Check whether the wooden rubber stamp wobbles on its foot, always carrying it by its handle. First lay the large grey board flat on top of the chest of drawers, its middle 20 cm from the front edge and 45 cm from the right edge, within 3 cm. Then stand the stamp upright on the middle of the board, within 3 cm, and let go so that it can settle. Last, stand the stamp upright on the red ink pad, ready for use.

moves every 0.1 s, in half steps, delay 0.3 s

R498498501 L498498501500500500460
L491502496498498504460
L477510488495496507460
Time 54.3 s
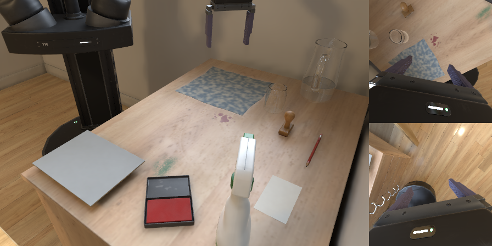C535 R330585409500600500401500483110e318463473 L534572458500600500402500483110e482464512

L456522475490490515460
R499500503 L433532460485484522460
L416540449482480529460
L402548441478478533460
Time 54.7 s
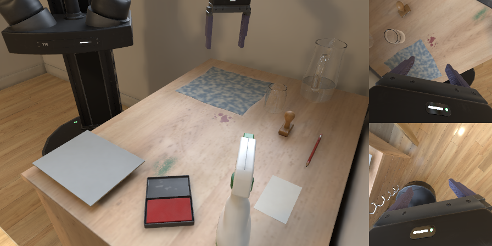C535 R330584409500600500401500483110e318463473 L530574456496600497402495480091e482464512

L396550435475476537463
L396548435475474537500
L398546434475474537500
L398546434473476538500
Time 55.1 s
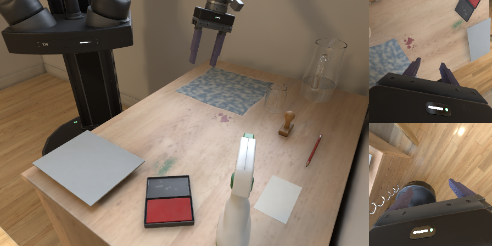C535 R330585409500600500401500483110e318463473 L511584444475595480410469468055e485467509

L401546435473476538500
L400546433473474538500
L401544435475474537500
L401544437475474537500
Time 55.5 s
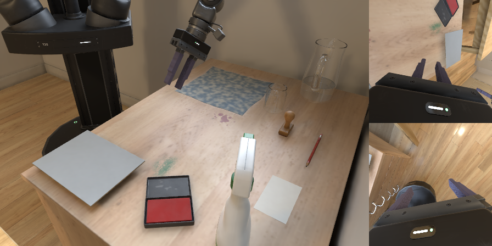C535 R330585409500600500401500483110e318463473 L491593431457581461428443461032e492474506

L410540439476476534500
L418536445477478532500
L437526458482480524500e542636529
L461516472488486516500e523600528
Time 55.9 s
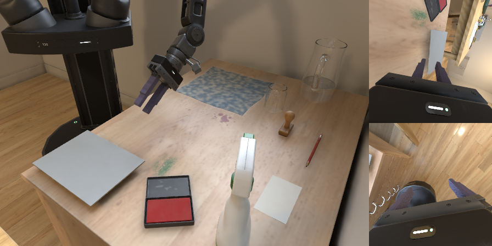C535 R330585409500600500401500483110e318463473 L466605414446555437459417463032e506494504

L479506484493492508500e510560517
Le503522505
L498498501
hold
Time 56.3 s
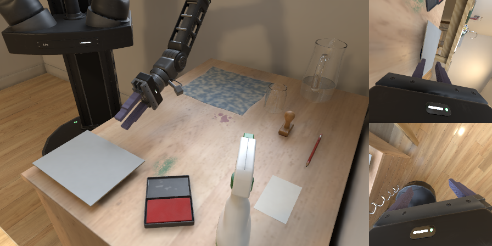C535 R330585409500600500401500483110e318463474 L455611406446539426477408468032e515521508

hold
hold
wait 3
L497508499
L495520496
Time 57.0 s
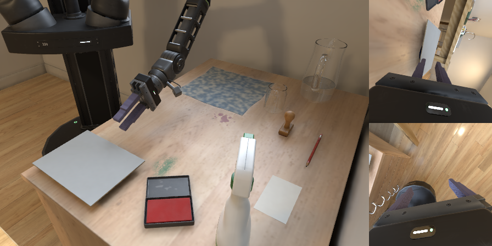C535 R330585409500600500401500483110e318463473 L454611405447538424479407469032e515524509

L492534491497500499500
L490544490
L489540488
L488530484
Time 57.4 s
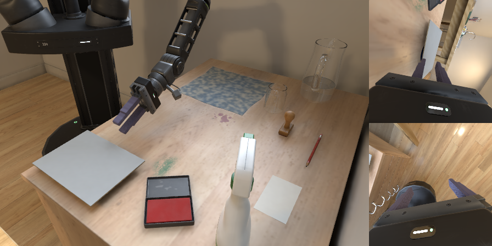C535 R330585409500600500401500483110e318463473 L453614404447538424478407469032e515526508

L486520480
L483510478
L481502474
L480498472
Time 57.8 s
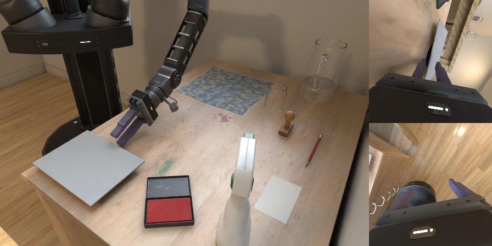C535 R330585409500600500401500483110e318462473 L450623401447537424478407470032e514535504

L482498476
L487498482
L491490489
L494478494
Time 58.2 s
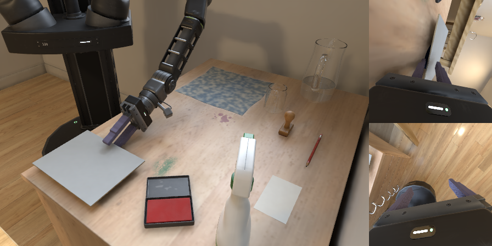C535 R330585409500600500401500483110e318462473 L446623395447537424478407470032e512540501

L496462498
L495452496
L496458498
L496470498
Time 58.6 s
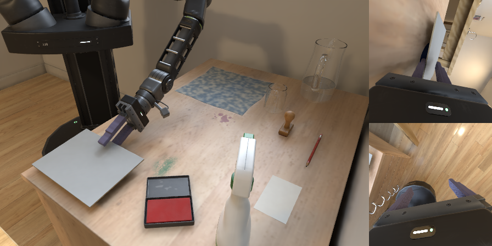C535 R330585409500600500401500483110e318462473 L444620392447537424478407470032e512540499

L499482498
L498492501
hold
L498500501500500500468
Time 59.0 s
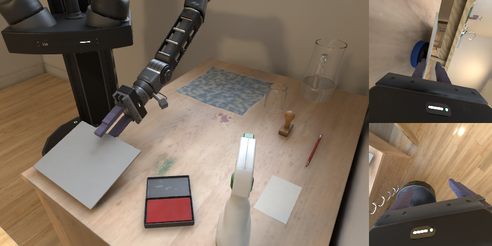C535 R330585409500600500401500483110e318463473 L444613391447537424478407470032e513536501

hold
L499498503
hold
hold
hold
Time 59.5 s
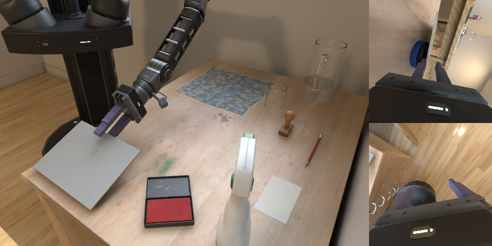C535 R330585409500600500401500483110e318462473 L444612391447537424478407470029e513535501

hold
hold
hold
hold
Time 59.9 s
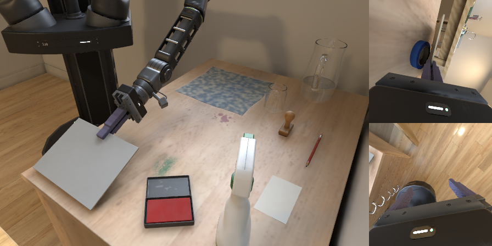C535 R330585409500600500401500483110e318462473 L444612391447538424478407469004e513535502

L498488501
L501478502
L510468510
L519462521500500500500
L534468538502500499500
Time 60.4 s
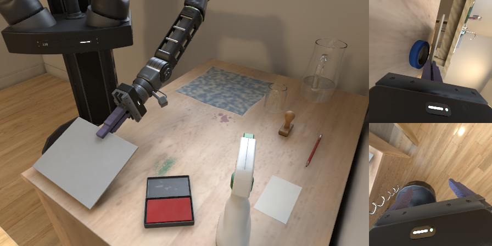C535 R330585409500600500401500483110e318462473 L444612391447538424478407469003e513535502

L549476553
L562486564502502499500
L568494571503502498500
L570496575503500498500
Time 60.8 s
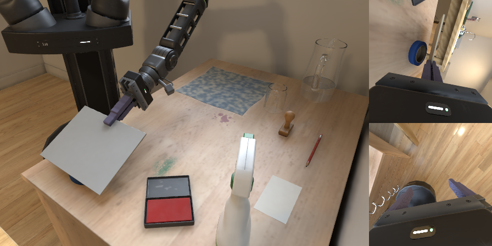C535 R330585409500600500401500483110e318462473 L450604398448539424477408468003e514525506

L571496577503500498500
L572496574502502496500
L572496574504502495500
L572496574505500497500
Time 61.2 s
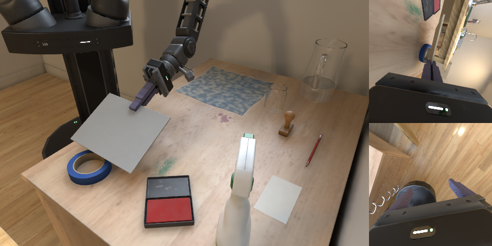C535 R330585409500600500401500483110e318463473 L465603413448542426476409466003e514509513

L573496576503500498500
L572498574503500498500
L569498573503500498500
L565502569503500498500
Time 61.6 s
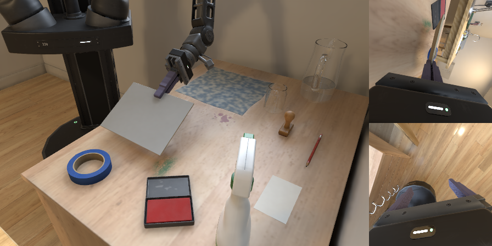C535 R330585409500600500401500483110e318463473 L482602430449546427473411463003e511498520

L556510558
L540522542502500499500
L524532526
L511532512
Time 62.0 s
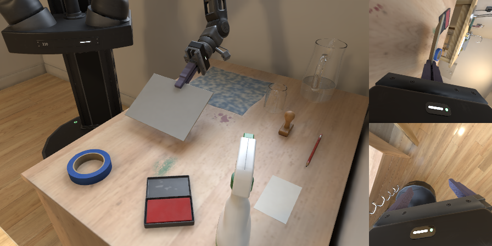C535 R330585409500600500401500483110e318463473 L497602445450549429472413460003e509494525

L503528505
L499518503
L498508501
hold
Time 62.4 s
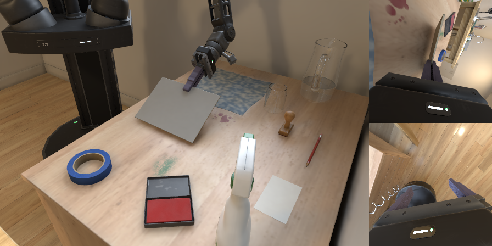C535 R330585409500600500401500483110e318463473 L501608450449549429471413460003e511499526

hold
L498500501
hold
L498500501501500497532
hold
L500500500502500499500
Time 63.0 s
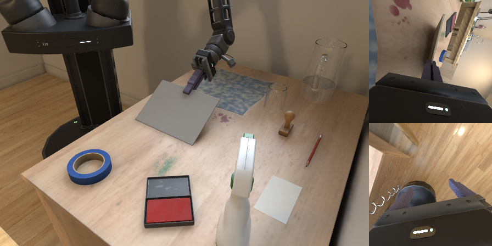C535 R330585409500600500401500483110e318463473 L502611450449549429472413460003e512502526

hold
L498498501
hold
hold
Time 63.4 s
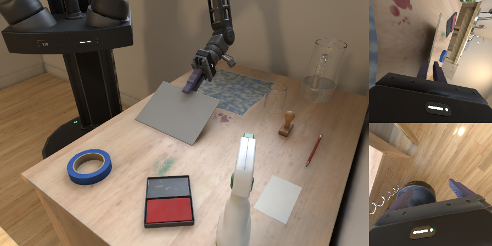C535 R330585409500600500401500483110e318463473 L502612450450549429471413460022e512502526

L499504503502500496500
L500512504508500493500
L501524506511500491500
L505536509515500489500
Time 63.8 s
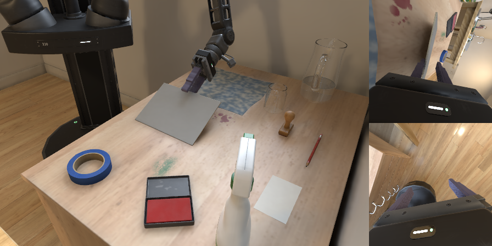C535 R330585409500600500401500483110e318463473 L502612450450550429471413459035e512502526

L507542512513500490500
L507540512511500491500
L508530514509498495500
L509518516505498497500
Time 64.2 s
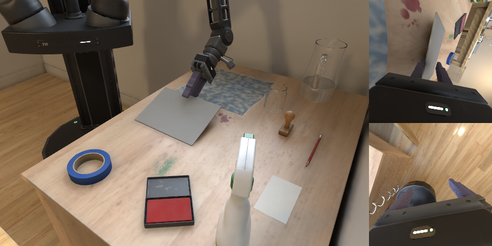C535 R330585409500600500401500483110e318463473 L503619451454560434465420452035e512501524

L511508519502500496500
L512500521
L513496523
L513494523
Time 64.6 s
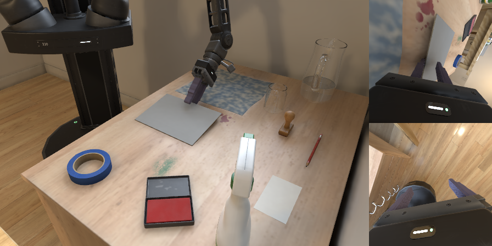C535 R330585409500600500401500483110e318463473 L504625454456564437463423447035e513503523

L513486518
L512472516
L508458514
L503448510
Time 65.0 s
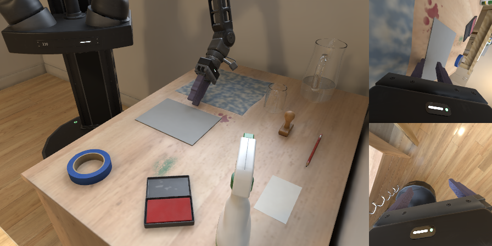C535 R330585409500600500401500483110e318463473 L508624459457565438462424447035e513503524

L501456506
L500470504
L500486504
L499496503
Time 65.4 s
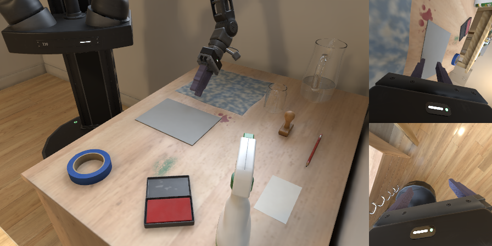C535 R330585409500600500401500483110e318463473 L510615461457565438462424447035e510495526

hold
hold
L510494494501498495517
L525492488505496488500
L544486477506494478500
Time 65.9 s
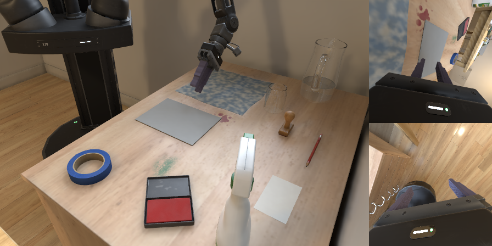C535 R330585409500600500401500483110e318463473 L510612462457565438462424447035e508492526

L562482467508492470500
L578476460512488461500
L591474453514486455500
L594472451514486453500
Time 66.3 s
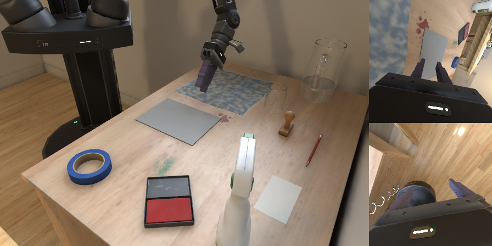C535 R330585409500600500401500483110e318463473 L516611459465570438457429444037e507489524

L597470452513486451500
L595468453513486451500
L596468454514486453500
L596468454513486454500
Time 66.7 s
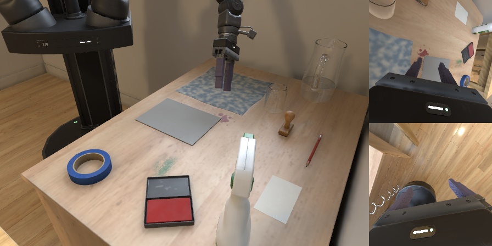C535 R330585409500600500401500483110e318463473 L535606448495583444443452433052e501481519

L592472455512488456500
L578486460510490462500
L563502466508490470500
L544522477505494481500
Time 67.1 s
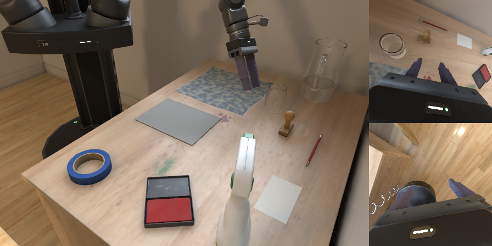C535 R330585409500600500401500483110e318463473 L556599438530584454438480424052e497478508

L528532484504498491500
L517530493
L507520496
L503510501
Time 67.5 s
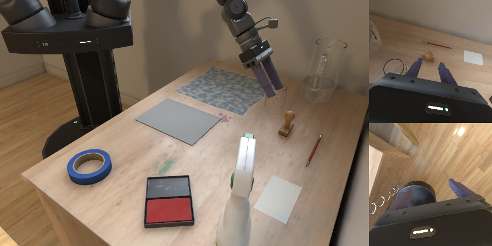C535 R330585409500600500401500483110e318462473 L570599430549578461441497419052e495484494

L500500500499500498500
hold
hold
L504504500
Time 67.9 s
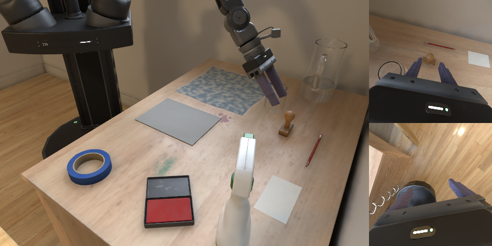C535 R330585409500600500401500483110e318462473 L573605428551577463441500419052e497488491

L509512495
L516522491
L523526487
L524532486
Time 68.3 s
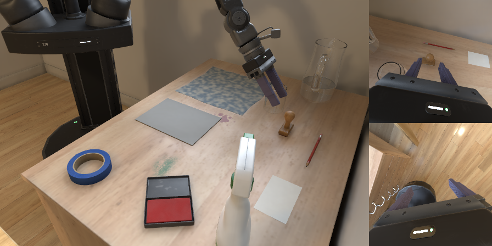C535 R330585409500600500401500483110e318462473 L573605428552577462441500419052e497489491

L525534483
L523532484499498498500
L519528485
L515524487
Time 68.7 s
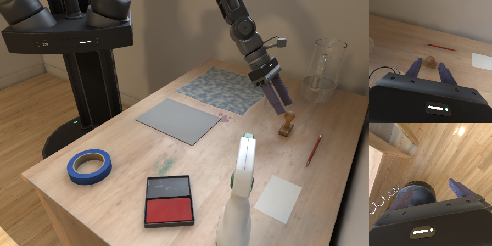C535 R330585409500600500401500483110e318462473 L579612425552577463441500419052e500497487

L515520489
L510514494
L505506497
L503500501
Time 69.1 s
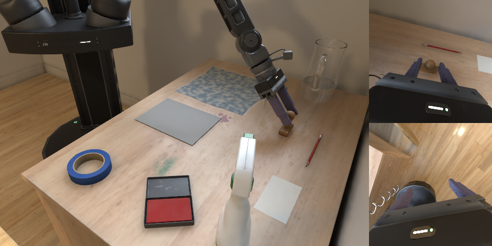C535 R330585409500600500401500483110e318462473 L583619421552577463442500419052e501506483

hold
hold
L498498501500500500474
hold
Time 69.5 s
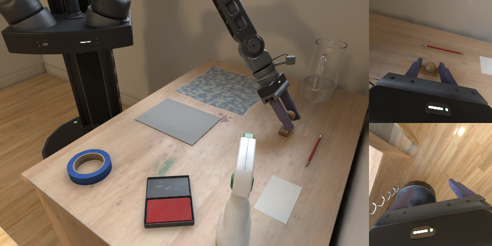C535 R330585409500600500401500483110e318462473 L585621420552577463442500419052e501509481

hold
hold
hold
hold
hold
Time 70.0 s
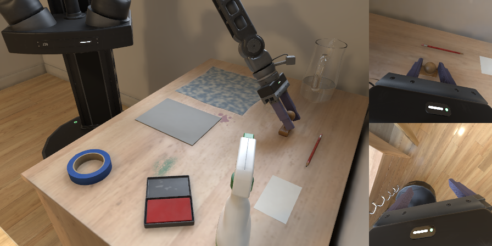C535 R330585409500600500401500483110e318462473 L585621420552577463442500419048e501509481

hold
L499498503500500500496
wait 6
L498492501
L496482500
L486468503
L473456506
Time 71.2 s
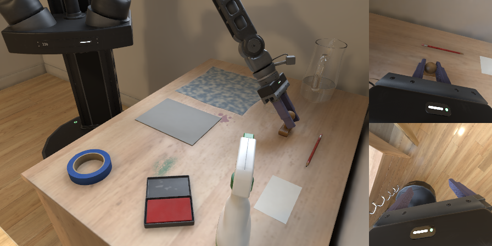C535 R330585409500600500401500483110e318462473 L585621420552577463442500419030e501509481

L453456511
L433464515500502500500
L418476517
L407488519
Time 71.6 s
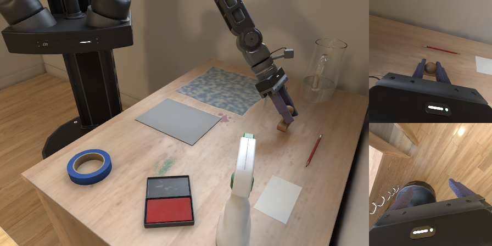C535 R330585409500600500401500483110e318462473 L583617421552577463442500419030e499503482

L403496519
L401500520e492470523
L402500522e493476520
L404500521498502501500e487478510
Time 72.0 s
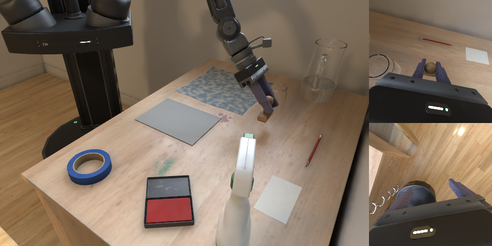C535 R330585409500600500401500483110e318463473 L565610424552576462441500419030e497490489

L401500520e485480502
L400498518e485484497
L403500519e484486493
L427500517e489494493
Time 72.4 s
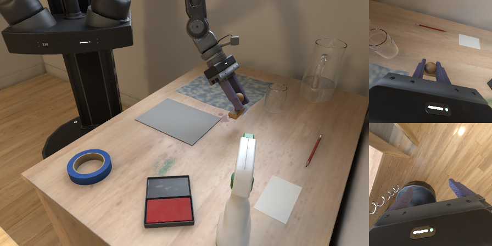C535 R330585409500600500401500483110e318463473 L543610429552576462441500419030e494483493

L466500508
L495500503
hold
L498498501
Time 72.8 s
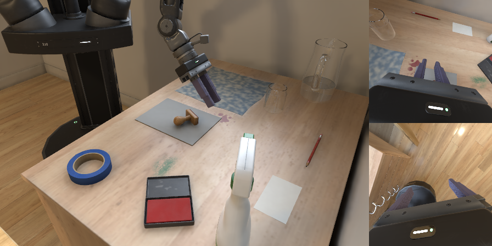C535 R330585409500600500401500483110e318463473 L523610433552576461440500420026e491480492

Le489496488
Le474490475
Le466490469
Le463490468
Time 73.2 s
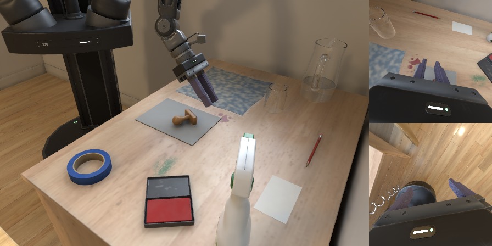C535 R330585409500600500401500483110e318463473 L522610433552576461441500420026e491480492

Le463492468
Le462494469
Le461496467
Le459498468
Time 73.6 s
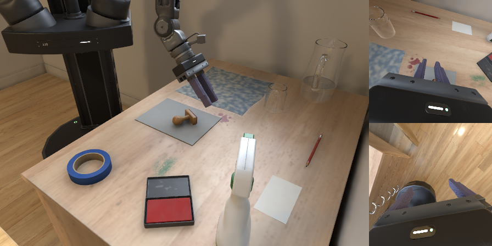C535 R330585409500600500401500483110e318463473 L522610433551576461440499420026e484478486

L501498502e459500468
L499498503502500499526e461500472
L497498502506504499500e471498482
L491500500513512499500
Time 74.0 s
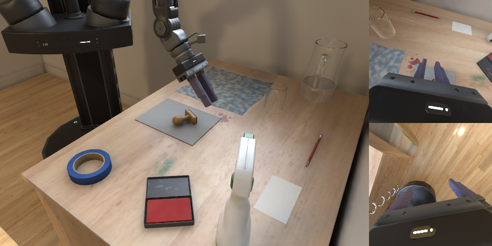C535 R330585409500600500401500483110e318463473 L522610433551576461440499420026e476476480

L486498499522520499500
L478498499530526497500
L471498498535530496500
L471498498540534498500
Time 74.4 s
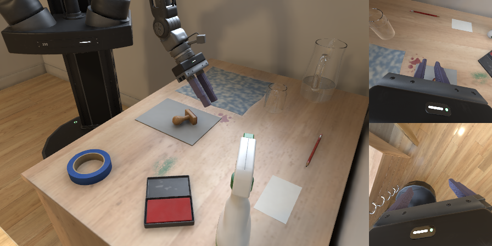C535 R330585409500600500401500483110e318463473 L521610433550578463437504423026e469476476

L472498500542534497500
L471496498542534497500
L471496498540534498500
L474496499540534498500
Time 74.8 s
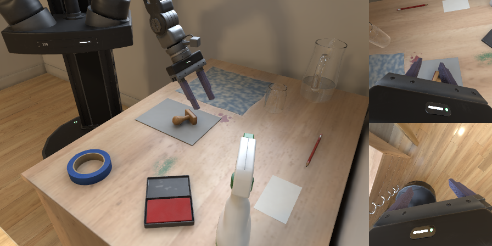C535 R330585409500600500401500483110e318463473 L515610432544586474421523443052e456475471

L475496501542534497500
L475496501541534495500
L474496499539534496500
L474496499540534498500
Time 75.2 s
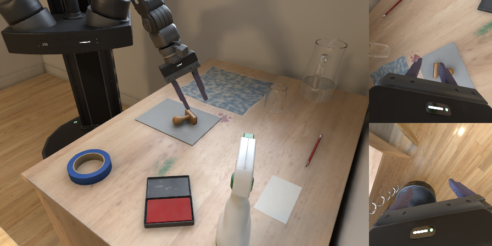C535 R330585409500600500401500483110e318463473 L509609432541591488411536472052e438479464

L475494501540536498500
L475494501542536497500
L476494498540534498500
L477494497540534498500
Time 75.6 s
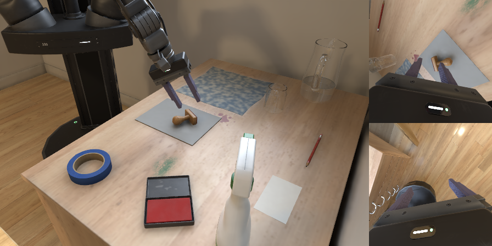C535 R330585409500600500401500483110e318463473 L503609431543590508410542514052e427486461

L476494498540534498500
L476494498540534498500
L477492497542534497500
L477492497539534496500
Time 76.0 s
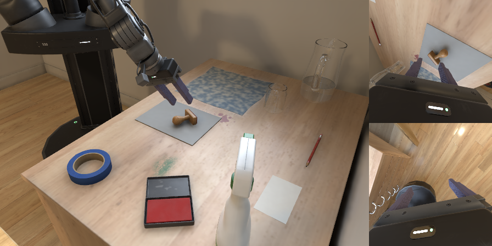C535 R330585409500600500401500483110e318463473 L497607430549584523420533550052e421491459

L480494498535532496500
L483494498530526499500
L488496500521518500500
L495496499513510499500
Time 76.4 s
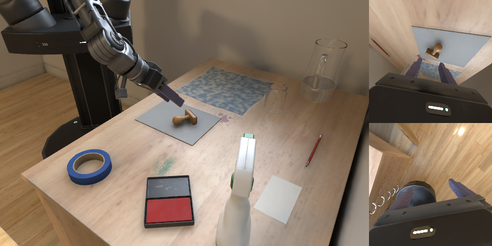C535 R330585409500600500401500483110e318463473 L492606429558574533438514577052e416498457

L497498499506504499500
hold
hold
hold
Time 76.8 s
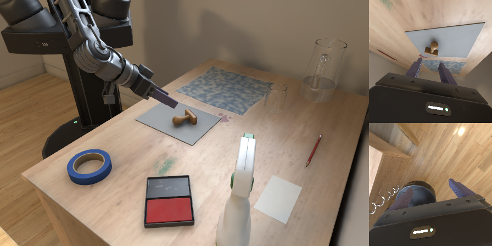C535 R329585409500600500401500483110e318463473 L489605429564567536451500587052e414501457

hold
hold
L504500502
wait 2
L502504503
L506512506
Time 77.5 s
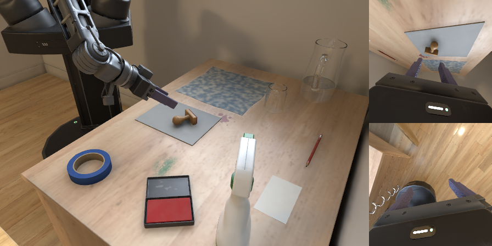C535 R329585409500600500401500483110e318463473 L489605429565567537451500587052e414501457

L510524510
L514532513
L517540513e501530490
L518544515
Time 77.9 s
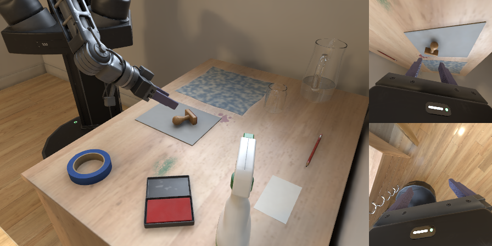C535 R329585409500600500401500483110e318463473 L490606429565567537451500587052e414502456

L516540512
L509538508
L506534506
L501528502
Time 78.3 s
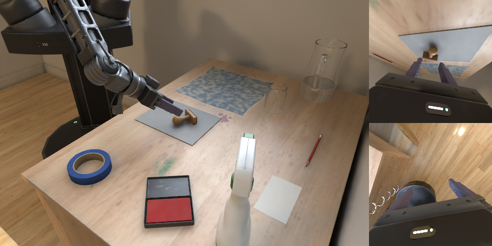C535 R329585409500600500401500483110e318463474 L493615432565567537451500587052e415508454

L501524502
L501520502
L501514502
L500508500
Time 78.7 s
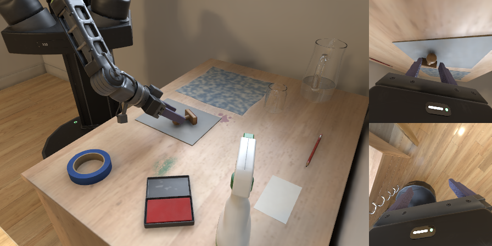C535 R329585409500600500401500483110e318463474 L494623433565567537451500587052e416514452

hold
hold
L501500502498500501472
hold
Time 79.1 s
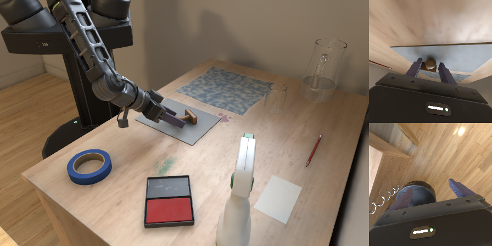C535 R329585409500600500401500483110e318463474 L495626433565567537451500587052e417517452

hold
hold
hold
L501498502
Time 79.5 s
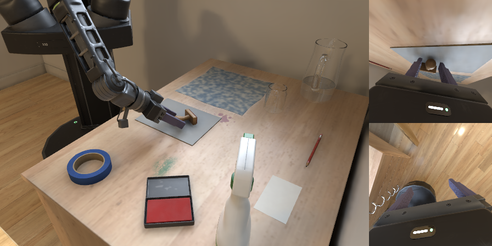C535 R329585409500600500401500483110e318463474 L495627433564567536451500587052e417516452

hold
hold
hold
L501498502500500500494
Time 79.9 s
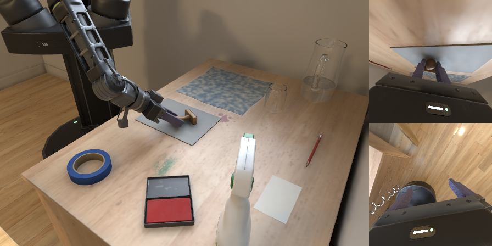C535 R329585409500600500401500483110e318463474 L495627433564567536451500587030e417516452

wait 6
L498492501
L498482501
L501468502
L502456503
L501450502498500501500
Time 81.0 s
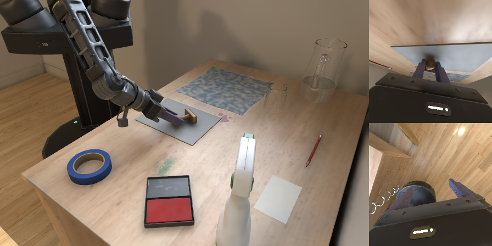C535 R330585409500600500401500483110e318463474 L494626433564567536451500587029e417516452

L500450504497498502500
L500460504491494508500
L501472506485492513500e515448514
L501482506479490516500
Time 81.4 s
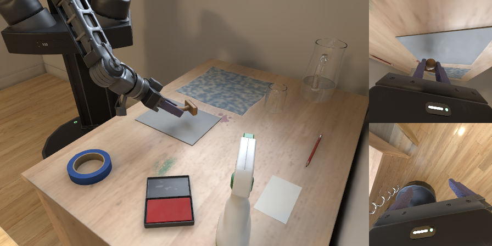C535 R329585409500600500401500483110e318463473 L494616433564568535451501587029e416508454

L500488507476488518500
L500492509474486519500
L500490509473486522500
L500490507473488522500
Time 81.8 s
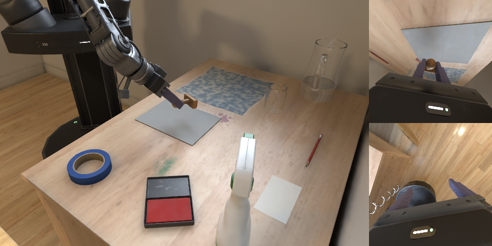C535 R329585409500600500401500483110e318463473 L494611434556577531446506584029e419496457

L500490507474488519500
L498490508474486519500
L500490507473486522500
L499490505473488522500
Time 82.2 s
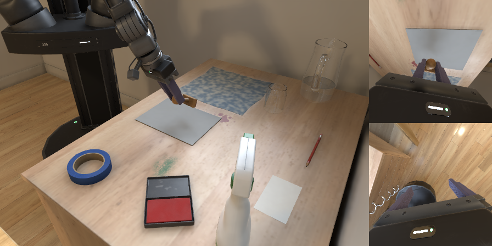C535 R330585409500600500401500483110e318463473 L494609435540590519436512576029e431482463

L499490505473488522500
L499494505473488522500
L499498505475488521500
L499500505475488521500
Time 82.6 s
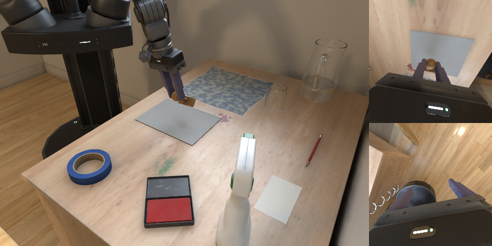C535 R330585409500600500401500483110e318463473 L494606436522598501426516565029e445472472

L499502505473488522500
L499502505472488520500
L499500505474488519500
L498500504478490517500
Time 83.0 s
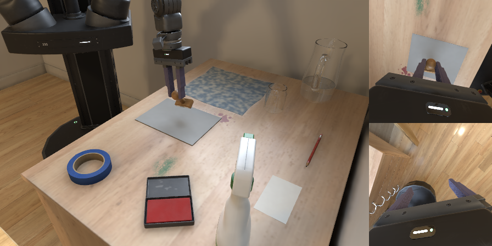C535 R330585409500600500401500483110e318463473 L494606437509599485418516555029e464467484

L499500503481492515500
L499500503483492514500
L498500504483492514500
L498500504483492514500
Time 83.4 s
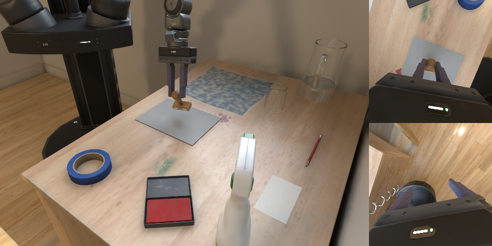C535 R330585409500600500401500483110e318463473 L494607438497594466411513544029e482468499

L497500502481492515500
L498500501479492516500
L499500503478490517500
L502504503476490518500
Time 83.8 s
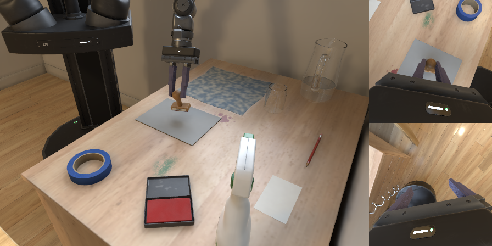C535 R330585409500600500401500483110e318463473 L494607439490588454407509537029e494474512

L502512503478490515500
L501518502484492509500
L501524502
L499526503
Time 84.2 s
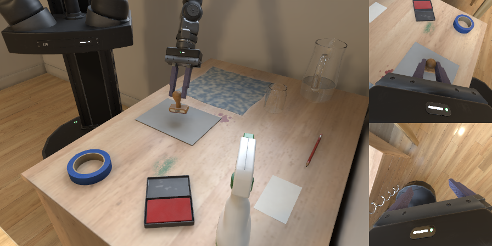C535 R330585409500600500401500483110e318463473 L494608440483578440404502529029e505487530

L498522501
L498516501501500502500
L499510503
hold
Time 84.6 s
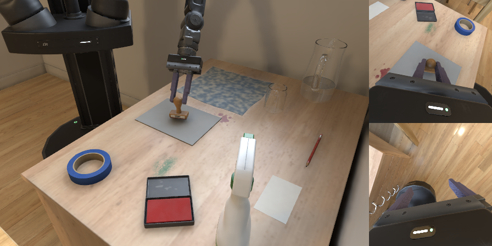C535 R330585409500600500401500483110e318463473 L495613440483575436404501527029e510499539

hold
L498498501
hold
hold
hold
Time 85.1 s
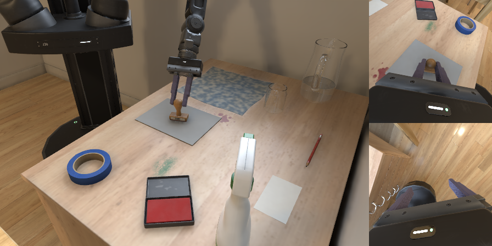C535 R330585409500600500401500483110e318463473 L495616440482575436404500527029e511501538

L498498501500500500523
hold
hold
hold
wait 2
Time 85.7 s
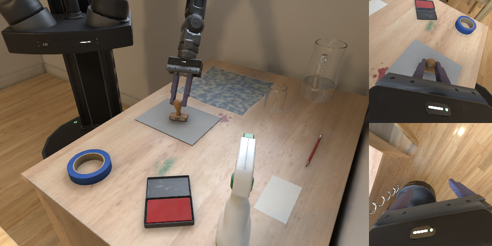C535 R330585409500600500401500483110e318463473 L495616439482575436404500527029e511501538

hold
hold
L499498503
L501496506
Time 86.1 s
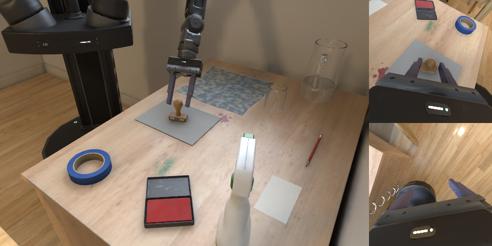C535 R330585409500600500401500483110e318463473 L495615439482575436404500527052e511501538

L501490511497500499500
L503480517
L504472523
L507466528
L507464528
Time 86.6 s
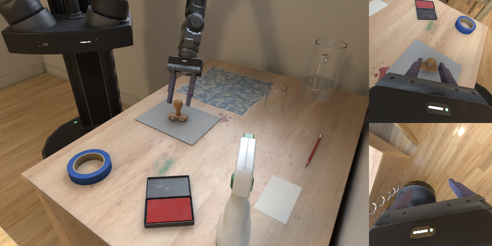C535 R330585409500600500401500483110e318463473 L495615441482575436404500527052e510500540

L506468527
L504474523
L503482517
L502488508
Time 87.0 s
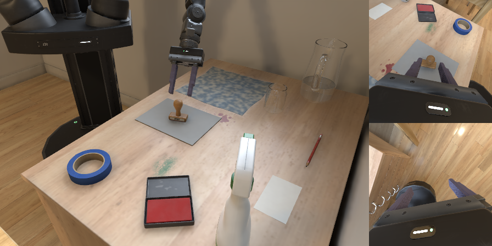C535 R330585409500600500401500483110e318463473 L496608446482574436404500527052e506492544

hold
hold
hold
L499498503
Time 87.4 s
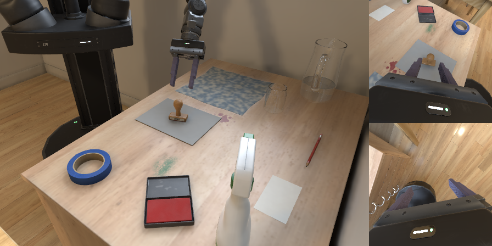C535 R330585409500600500401500483110e318463473 L497604450482574436404500527052e502488547

hold
hold
hold
hold
hold
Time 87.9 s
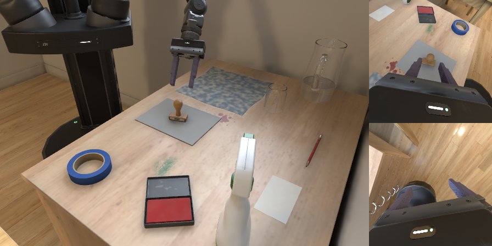C535 R330585409500600500401500483110e318463473 L497603450482574436404500527052e502488547

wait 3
L497504495
L496512489
L495520482
L492528477
L490534471
L489534469
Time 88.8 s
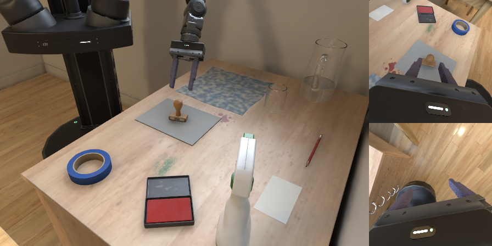C535 R330585409500600500401500483110e318463473 L497606448482574435404500527052e503489546

L490532471
L491530475
L493526479
L495520482
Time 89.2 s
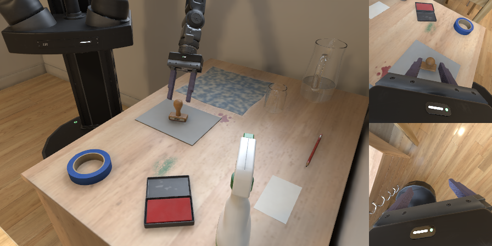C535 R330585409500600500401500483110e318463473 L495613441482574435404500527052e509498541

L496514489
L496508493
hold
hold
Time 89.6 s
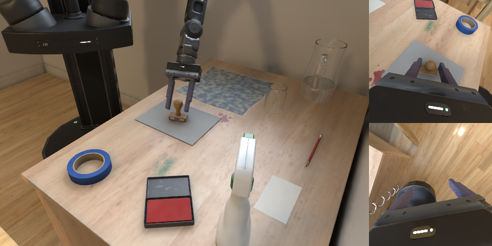C535 R330585409500600500401500483110e318463473 L493619436482574435404500527052e513505537

L498498501500500500474
hold
hold
hold
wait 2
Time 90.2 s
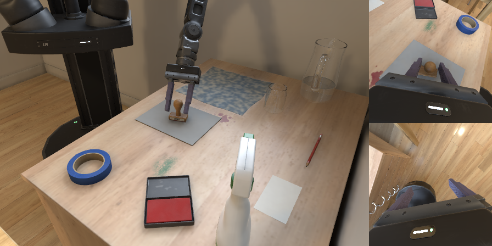C535 R330585409500600500401500483110e318463473 L493620436482574436404500527052e513507536

hold
hold
hold
L500498500500500500496
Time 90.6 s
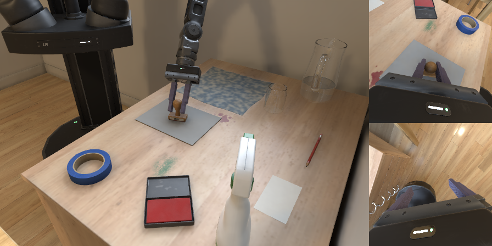C535 R330585409500600500401500483110e318463473 L493620436482574436404500527030e513507536

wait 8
L497498502
hold
hold
hold
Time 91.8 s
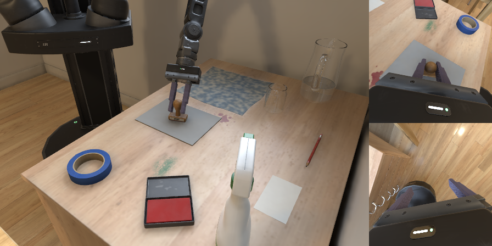C535 R330585409500600500401500483110e318463473 L493620435482574436404500527030e513507535

L500490500
L498480497
L499468487
L499458473
L497458451500496500500
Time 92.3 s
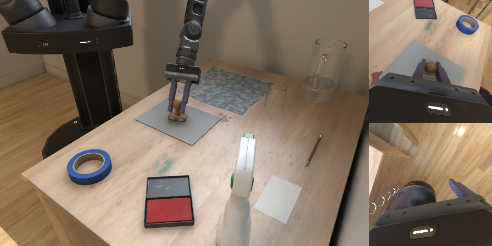C535 R330585409500600500401500483110e318463473 L493620436482574436404500527030e513506535

L497464430500494500500
L499476413500492500500
L497488403499488498500
L497496398499488498500
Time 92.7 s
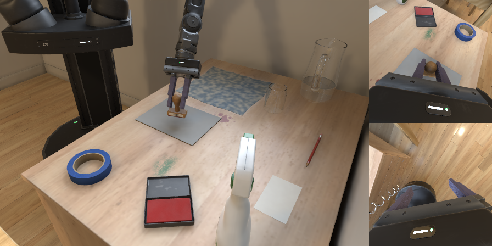C535 R330585409500600500401500483110e318463473 L493612431482574436404500526030e511499530

L498498400500488500500e491516415
L498498400500488500500e483516413
L498498400499488498500e473510412
L498498400499488498500
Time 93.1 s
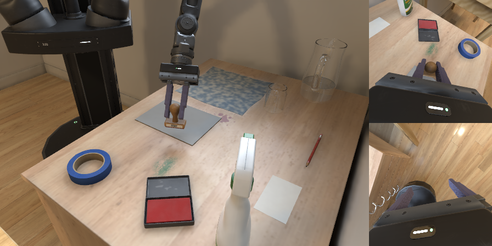C535 R330585409500600500401500483110e318463473 L492609410487574434402500519030e510498511

L500498399499486498500
L499498402500486500500
L499500402500488500500
L501500401501488497500
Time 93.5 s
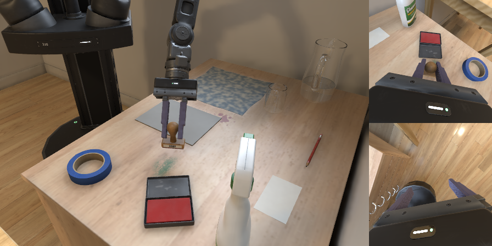C535 R330585409500600500401500483110e318463473 L492609384493574433400500510030e504501491

L502500402501488497500
L501502409499488498500
L498510420499492498500
L498520441499494498500
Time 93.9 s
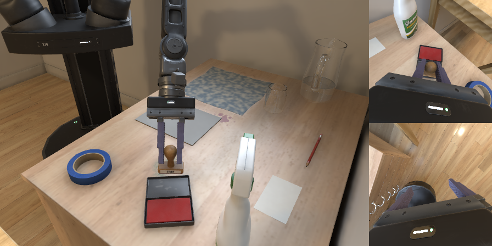C535 R330585409500600500401500483110e318463474 L492610361499574433400499500030e485501468

L499526462
L502526483
L504522495
L503516501
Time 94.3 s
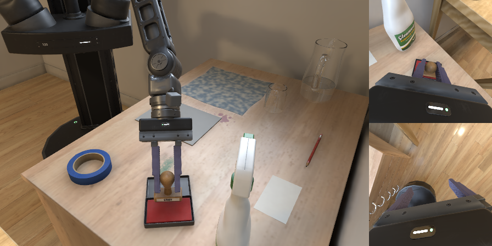C535 R330585409500600500401500483110e318462474 L491612343504574433400500494030e464512453

L502508503
hold
L499500503
hold
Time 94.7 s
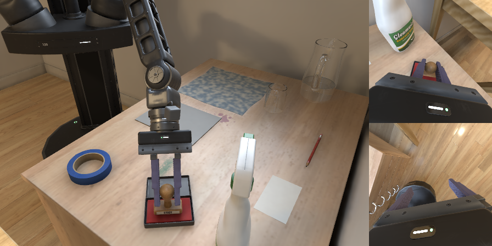C535 R330585409500600500401500483110e318462474 L491617340504574433400500494030e462519451

hold
L501498502500500500522
hold
L499498503
hold
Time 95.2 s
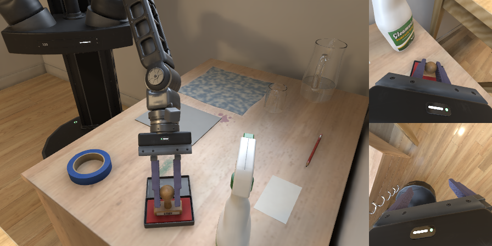C535 R330585409500600500401500483110e318463474 L491617340504574433400500493030e462519451

hold
hold
hold
hold
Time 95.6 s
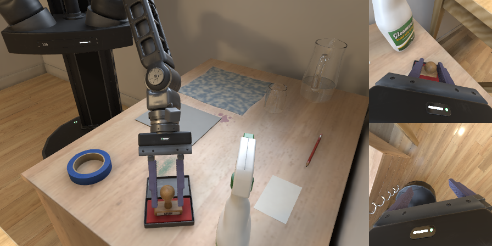C535 R330585409500600500401500483110e318463474 L491617340504574433400500493047e462519451

hold
L500492507
L501486513
L500478521
L498468529
L498456536
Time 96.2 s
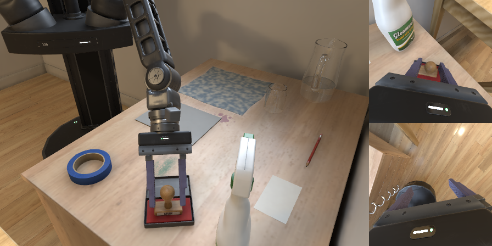C535 R330585409500600500401500483110e318463474 L491617341504574433400500494052e463518452

L498446540
L497434543
L497426543
L498426540
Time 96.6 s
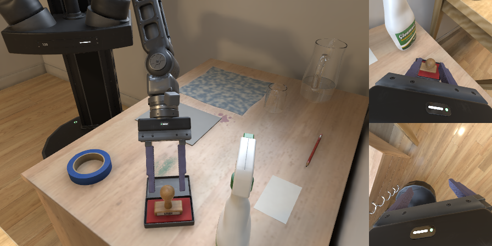C535 R330585409500600500401500483110e318463474 L491610346505574433400500493052e467507455

L498434536
L499450526
L500470516
L500486509
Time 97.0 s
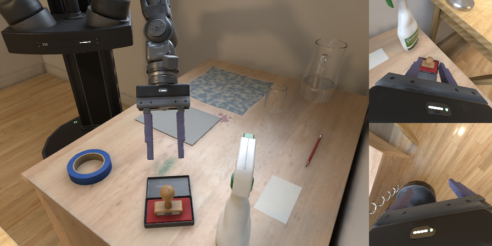C535 R330585409500600500401500483110e318463474 L490594355504574433400500494052e469490464

hold
L499498503
hold
hold
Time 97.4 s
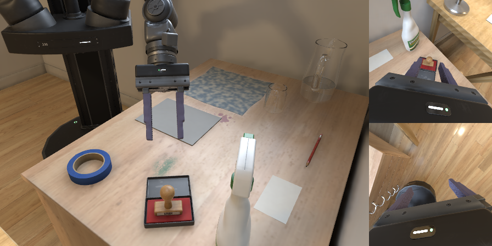C535 R330585409500600500401500483110e318463473 L490587359504574433400500494052e467483468

hold
hold
hold
hold
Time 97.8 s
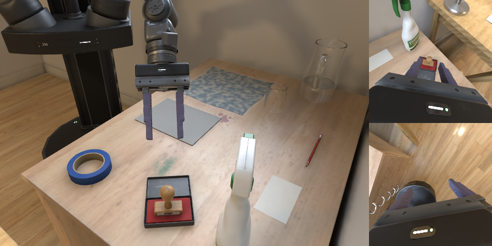C535 R330585409500600500401500483110e318463473 L490587359504574433400500494052e467483468

hold
hold
hold
hold
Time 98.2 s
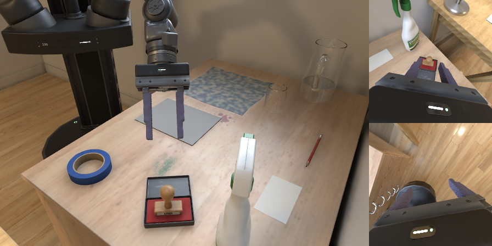C535 R330585409500600500401500483110e318463474 L490587359504574433400500494052e467483468

done
